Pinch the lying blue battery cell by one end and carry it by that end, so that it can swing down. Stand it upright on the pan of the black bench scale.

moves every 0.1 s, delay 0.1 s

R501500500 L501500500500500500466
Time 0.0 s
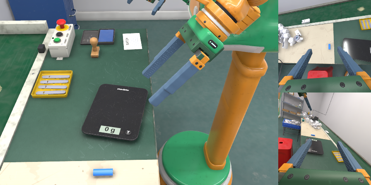C543 R504594457463507407410471534080e571613504 L505578341434573483489513599080e516531392

L499505500
L495513499501501501500
L490524498502501501500
L486534497502501501500
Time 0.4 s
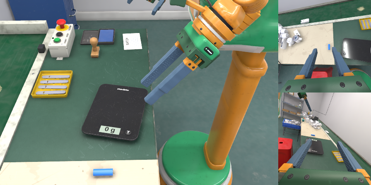C543 R504594457463507407410472534080e571613504 L503582341433573484490512599046e515532391

L482542497503501501500
L480547497503502501500
L480549497503502501500
L481550497503501501500
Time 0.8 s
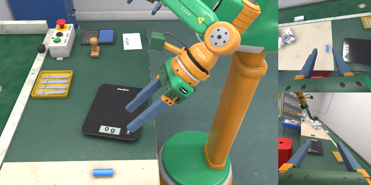C543 R504594457463507407410472534080e571613504 L494601339432572490493507599046e510541386

L482552497503501502500
L483552497503502502500
L487547497502502501500
L492538498502501501500
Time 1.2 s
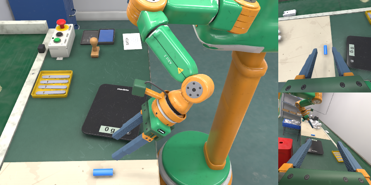C543 R504594457463507407410472534080e571613504 L485624338430571496496501600046e506555379

L496528500
L499518500e500509497
L501510500
hold
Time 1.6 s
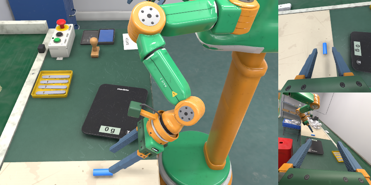C543 R504594457463507407410472534080e571613504 L483635338429570497496500600046e506564375

hold
hold
hold
L500500501500500500484
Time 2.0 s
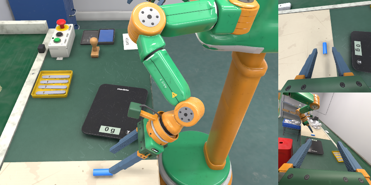C543 R504594457463507407410472534080e571614504 L483636338429571497496500600046e506565375

L499502500
L499504500
L499505500
L499505500500501500500
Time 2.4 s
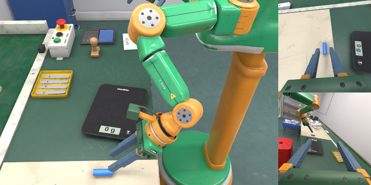C543 R504594457463507407410472534080e571614504 L483637338429571497496500600030e506565375

L500505500
L500505500
L500505500
L500505500
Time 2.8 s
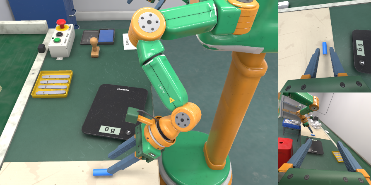C543 R504594457463507407410472534080e571614504 L482639338429571498497500600030e506567375

L500505500
L500505500
L501505500500501500500
L501506500
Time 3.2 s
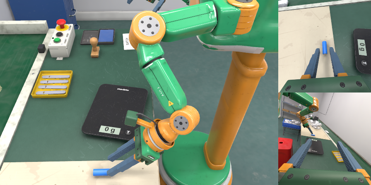C543 R504594457463507407410472534080e571614504 L482642338429571498497500600030e506569374

L501506500
L500505500499500500500
L500505501
L501505501
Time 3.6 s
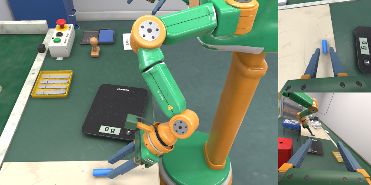C543 R504594457463507407410472534080e571614504 L482644338429571498498500600030e506571374

L501505500500501500500
L501505500
L501505500
L501505500
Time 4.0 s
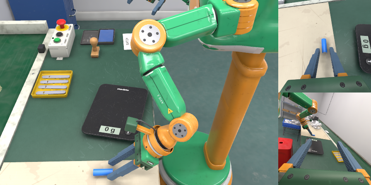C543 R504594457463507407410472534080e571614504 L482647338429571499499500600030e507573373

L501505501
L501504501
L501504500
L501504500
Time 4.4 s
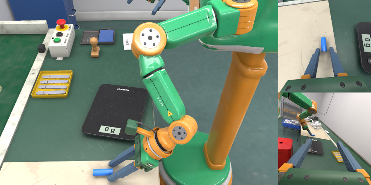C543 R504594457463507407410472534080e571614504 L482649338429570499498500600030e507574373

L501500500
hold
hold
hold
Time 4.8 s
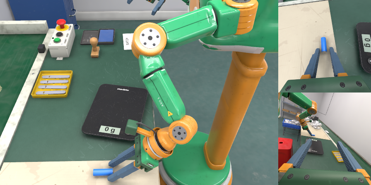C543 R504594457463507407410472534080e570614504 L482649338429571499498500600030e507574373

hold
hold
L500499499
L500498498
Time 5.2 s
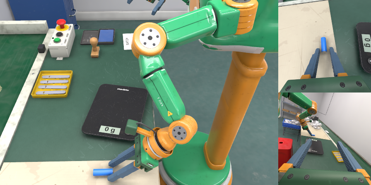C543 R504594457463507407410472534080e571614504 L482649338429571499498500600030e507574373

hold
hold
L501499501500500500497
L501500501500500500496
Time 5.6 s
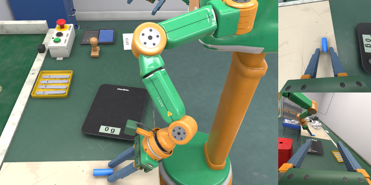C543 R504594457463507407410472534080e571614504 L481648337429571499498500600029e507574373

L500500500500500500497
hold
L501499500500500500497
hold
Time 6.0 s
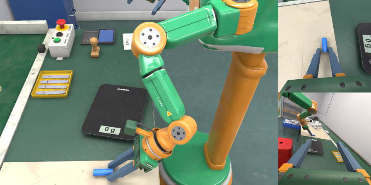C543 R504594457463507407410472534080e571614504 L481648337429571499498500600021e507574373

L501500501500500500497
hold
L501500500500500500497
hold
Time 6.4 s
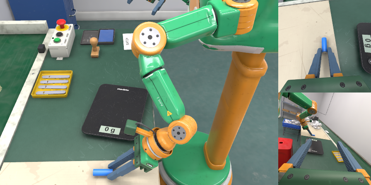C543 R504594457463507407410472534080e571614504 L481648337430571499498500600018e507574373

hold
hold
hold
hold
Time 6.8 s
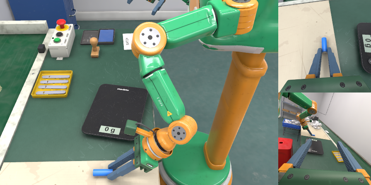C543 R504594457463507407410472534080e571614504 L481648337430571499498500600017e507574373

L501499501
hold
hold
hold
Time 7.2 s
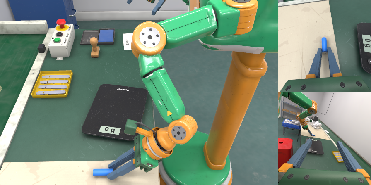C543 R504594457463507407410472534080e571614504 L481648337430571499498500600017e507574373

L501500500500500500496
L501500500500500500509
hold
hold
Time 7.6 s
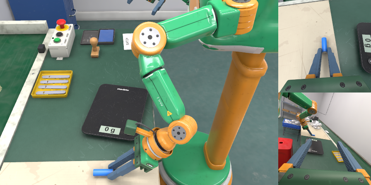C543 R504594457463507407410472534080e571614504 L482648337430571499498500600017e507574373

hold
L501499501500500500509
hold
L501500500500500500509
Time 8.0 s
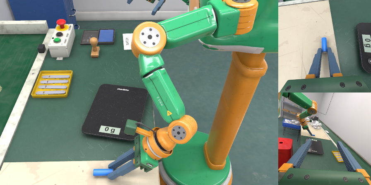C543 R504594457463507407410472534080e571614504 L482648337430571499498500600017e507574373

L501500500
L500500500499500501510
hold
L500500501500500500500
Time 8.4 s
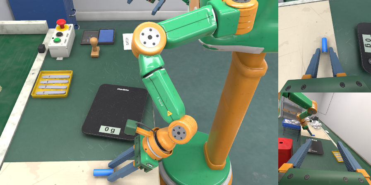C543 R504594457463507407410472534080e571614504 L481648337429571498498501600027e507574373

hold
hold
L501500500500500500490
hold
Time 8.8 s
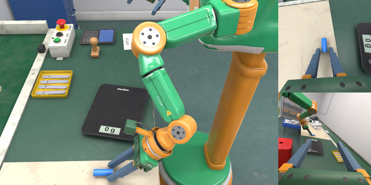C543 R504594457463507407410472534080e571614504 L481648337430571499498500600027e507574373

hold
hold
hold
L500498500
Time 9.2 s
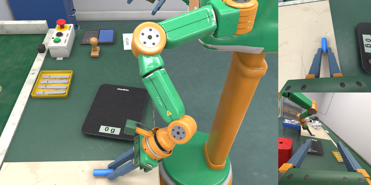C543 R504594457463507407410472534080e571614504 L481648337430571499498500600017e507574373

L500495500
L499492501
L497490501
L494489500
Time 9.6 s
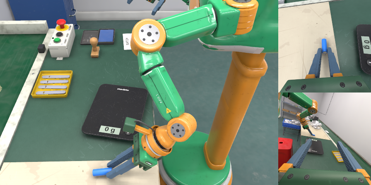C543 R504594457463507407410472534080e571614504 L481646337430571499498500600017e506573374

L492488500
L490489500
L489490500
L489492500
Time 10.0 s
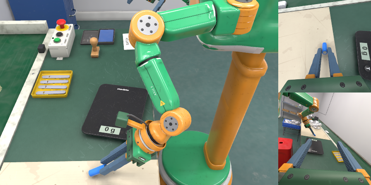C543 R504594457463507407410472534080e571614504 L477641337430571499498500600017e506569376

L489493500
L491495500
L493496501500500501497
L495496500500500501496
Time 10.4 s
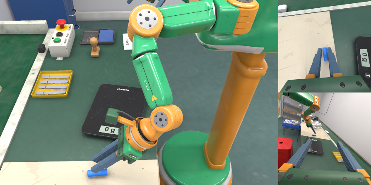C543 R504594457463507407410472534080e571614504 L472639337430571499498500600016e505567377

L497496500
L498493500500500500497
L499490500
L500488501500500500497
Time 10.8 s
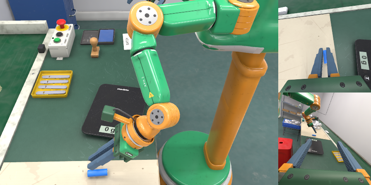C543 R504594457463507407410472534080e571614504 L470636337430571499498500600010e505565378

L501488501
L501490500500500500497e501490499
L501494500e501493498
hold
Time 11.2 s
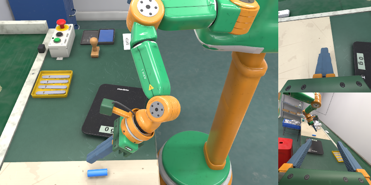C543 R504594457463507407410472534080e571614504 L470632337430571499498500600000e505561379

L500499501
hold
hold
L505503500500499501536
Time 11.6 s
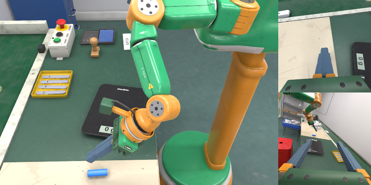C543 R504594457463507407410472534080e571614504 L470631337430571499499500600000e505561379

L509507501
L511511501500498500500
L511515501500498500500
L511519501500498500500
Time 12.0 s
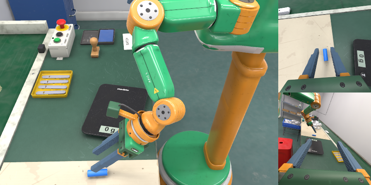C543 R504594457463507407410472534080e571614504 L474635337429571497496500600036e505563378

L510521500500498500500
L507519500500498500500
L504515500500498500500
L502510500
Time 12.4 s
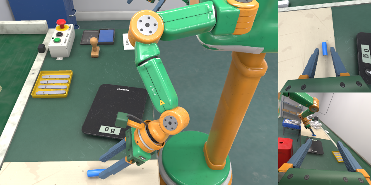C543 R504594457463507407410472534080e571614504 L477644338429570495493500600036e505569377

L502506500
hold
hold
hold
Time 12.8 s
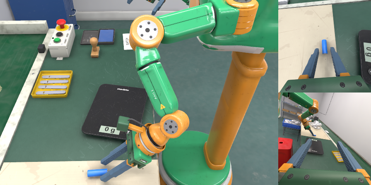C543 R504594457463507407410472534080e571614504 L477646337429570495492500600036e506572376

L501502501
L501504501
L501504500500500499500
L502504500
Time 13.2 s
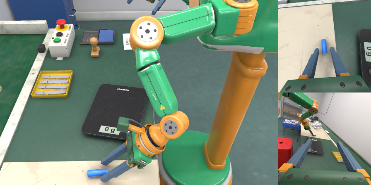C543 R504594457463507407410472534080e571614504 L477647338429570495492500600036e506572376

hold
hold
hold
L500500500500500500497
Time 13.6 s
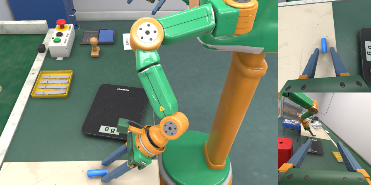C543 R504594457463507407410472534080e571614504 L477648338430571495492500600036e506573376

L500500500500500500496
L501500500500500500497
hold
L501499500500500500497
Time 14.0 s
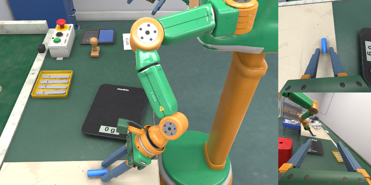C543 R504594457463507407410472534080e571614504 L477648338430571495492500600030e506573376

hold
L501500500500500500497
hold
L501500501500500501497
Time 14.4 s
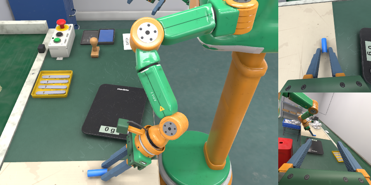C543 R504594457463507407410472534080e571614504 L477648337430571495492500600024e506573376

hold
L501499500500500500497
hold
L500500500500500500497
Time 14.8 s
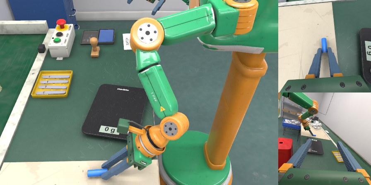C543 R504594457463507407410472534080e571614504 L477648338430571495492500600018e506573376

hold
hold
hold
hold
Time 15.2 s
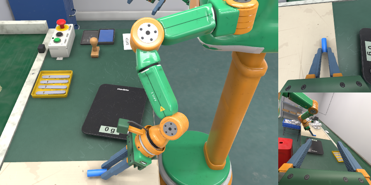C543 R504594457463507407410472534080e571614504 L477648337430571495492500600017e506573376

hold
L501500501500500500496
L501500501500501500509
hold
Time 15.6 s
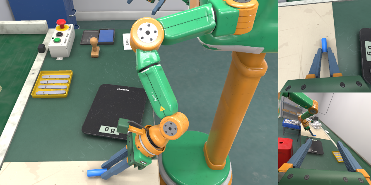C543 R504594457463507407410472534080e571614504 L477648338430571495492500600017e506573376

L501500500500500500500
L501500500500499500509
L500500500500500500509
hold
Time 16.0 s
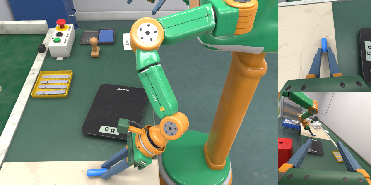C543 R504594457463507407410472534080e571614504 L477648338430571495493500600017e506573376

L501500500500500500509
hold
hold
L501500500500500500510
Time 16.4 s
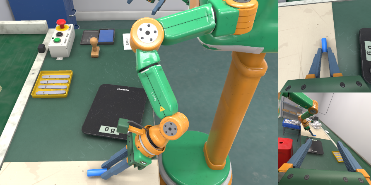C543 R504594457463507407410472534080e571614504 L477648338430571495493500600017e506573376

hold
L500500500
hold
hold
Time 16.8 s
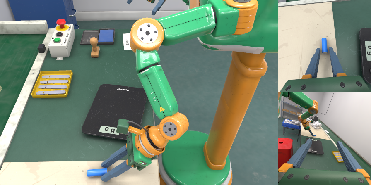C543 R504594457463507407410472534080e571614504 L477648338430571495493500600027e506573376

L501500500500500500490
hold
hold
hold
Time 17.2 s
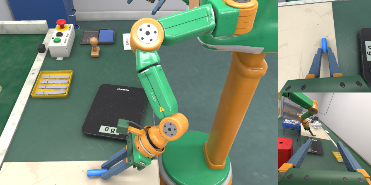C543 R504594457463507407410472534080e571614504 L477648338430571495493500600017e506573376

hold
L501497500
L500495500
L498493501
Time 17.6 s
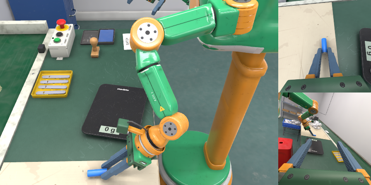C543 R504594457463507407410472534080e571614504 L477648337430571495493500600017e506573376

L497491501
L495489500
L493488500e499488501
L490488500
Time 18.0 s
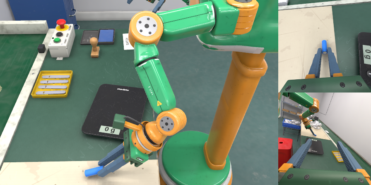C543 R504594457463507407410472534080e571614504 L475644337430571495493500600017e505570377

L489490499
L489492499
L489493499500500501497
L491495500
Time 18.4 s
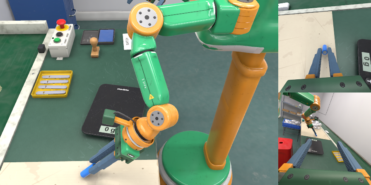C543 R504594457463507407410472534080e571614504 L470640337430571495493500600017e505566378

L493496500499500500496
L495496500499500500509
L497495500
L498492500
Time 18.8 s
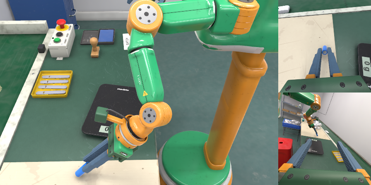C543 R504594457463507407410472534080e571614504 L467638337430571495493500600017e505565379

L500490500
L501489500
L500488501501500501500
L500490501
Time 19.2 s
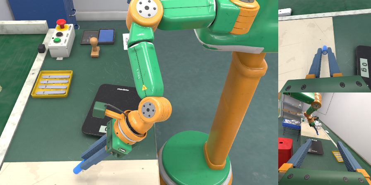C543 R504594457463507407410472534080e571614504 L466634337430571495493500600017e505562380

L501494501
L501497500
hold
hold
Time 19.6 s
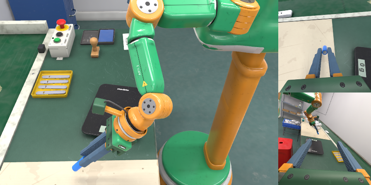C543 R504594457463507407410472534080e571614504 L466631337429571496493500600017e505560380

hold
L501499503499501499500
L501498507498503497500
L501497511498506496500
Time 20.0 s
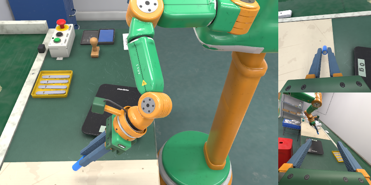C543 R504594457463507407410472534080e571614504 L466631338430572496494501600017e505560381

L501496515498509495500
L501496520497511493500e500493512
L501497523496513492500e500493517
L502498525496515491500e501494516
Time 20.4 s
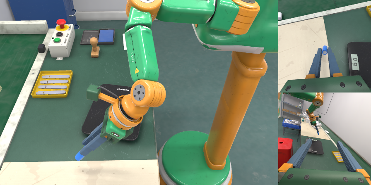C543 R504594457463507407410472534080e571614504 L467630345437578501509505599017e505558386

L502498526496515491500
L502498525496515491500
L502499525496515491500
L502500524496514491500
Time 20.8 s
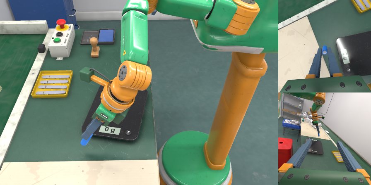C543 R504594457463507407410472534080e571614504 L467629356450586508532510594017e505556394

L502500524496514491500
L503500524496515491500
L503501524496515491500e504496513
L503501525496515491500e505488509
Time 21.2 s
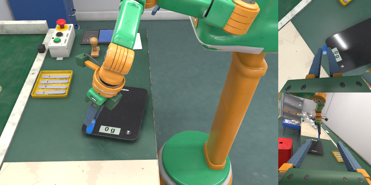C543 R504594457463507407410472534080e571614504 L468629366465593511553510584017e506556402

L503502525496514490500e505484504
L503502523496514490500e505484501
L502501523497515491500e504488500
L502501522497514492500e503491500
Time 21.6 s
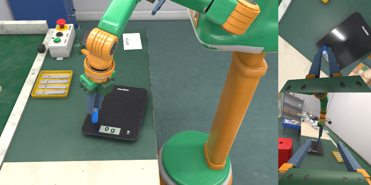C543 R504594457463507407410472534080e571614504 L469630377481598510571507570017e509550406

L502502520497513492500e502495500
L502503517497511494500e501498500
L502503512498508495500
L502503507499505497500e499502499
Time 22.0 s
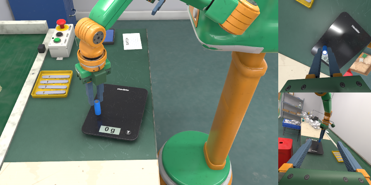C543 R504594457463507407410472534080e571614504 L470632385493600506583502556017e510547406

L502503504499504498500e499500498
Le499501499
hold
hold
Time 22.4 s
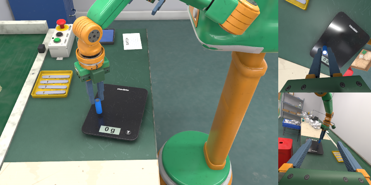C543 R504594457463507407410472534080e571614504 L470632387497600505586500552017e510548406

hold
L501501499501500500500
L501503499502500501500
L501504500
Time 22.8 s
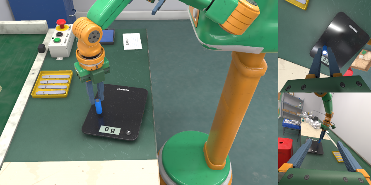C543 R504594457463507407410472534080e571614504 L470633387497600506586500552017e510548406

L501503499502500501500
L501503499
L501503499
L501503499
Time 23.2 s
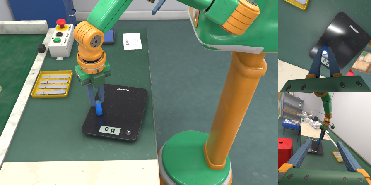C543 R504594457463507407410472534080e571614504 L470634387495600509586499552017e509548405

L501503500
L501503500
L501500500
hold
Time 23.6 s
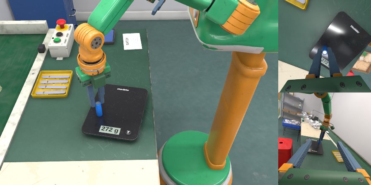C543 R504594457463507407410472534080e571614504 L470635387495600509586500552017e509549405

hold
hold
hold
hold
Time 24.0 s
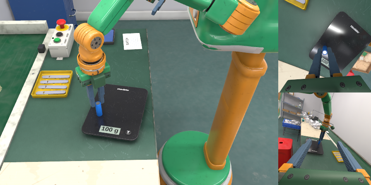C543 R504594457463507407410472534080e571614504 L470635387495600509586500552017e509549405

L501500499500500500523
hold
hold
hold
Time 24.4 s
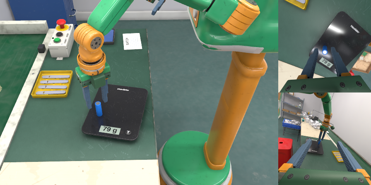C543 R504594457463507407410472534080e571614504 L470635387495600509586499552040e509549404

hold
L501497500
L501493499
L501487498
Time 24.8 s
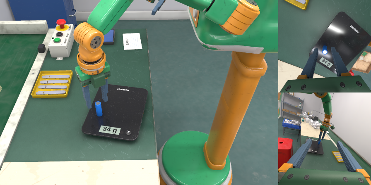C543 R504594457463507407410472534080e571614504 L470635387495600509586499552040e509549405

L502481497
L503474492
L503469487
L504471484
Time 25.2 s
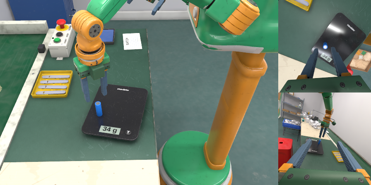C543 R504594457463507407410472534080e571614504 L470625384495600508586500552040e511544405

L504476483
L503482485
L503489489
L502494494
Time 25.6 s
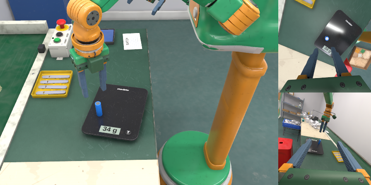C543 R504594457463507407410472534080e571614504 L471615378495600508586500552040e513539401

L501497498
hold
hold
hold
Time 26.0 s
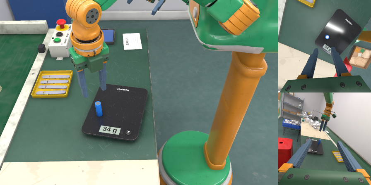C543 R504594457463507407410472534080e571614504 L471614377495600508586500552040e513538400

hold
hold
hold
hold
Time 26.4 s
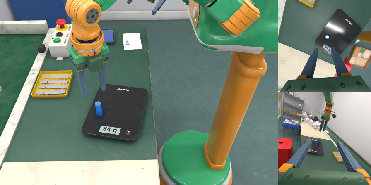C543 R504594457463507407410472534080e571614504 L471614377495600508586500552040e513538400

hold
hold
hold
hold
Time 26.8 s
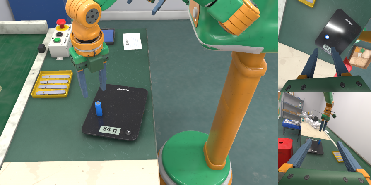C543 R504594457463507407410472534080e571614504 L471614377495600508586500552040e513538400

hold
hold
hold
hold
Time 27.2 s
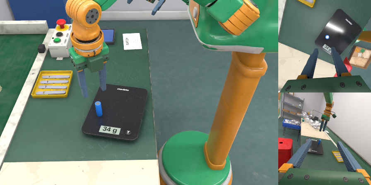C543 R504594457463507407410472534080e571614504 L471614377495600508586500552040e513538400

done
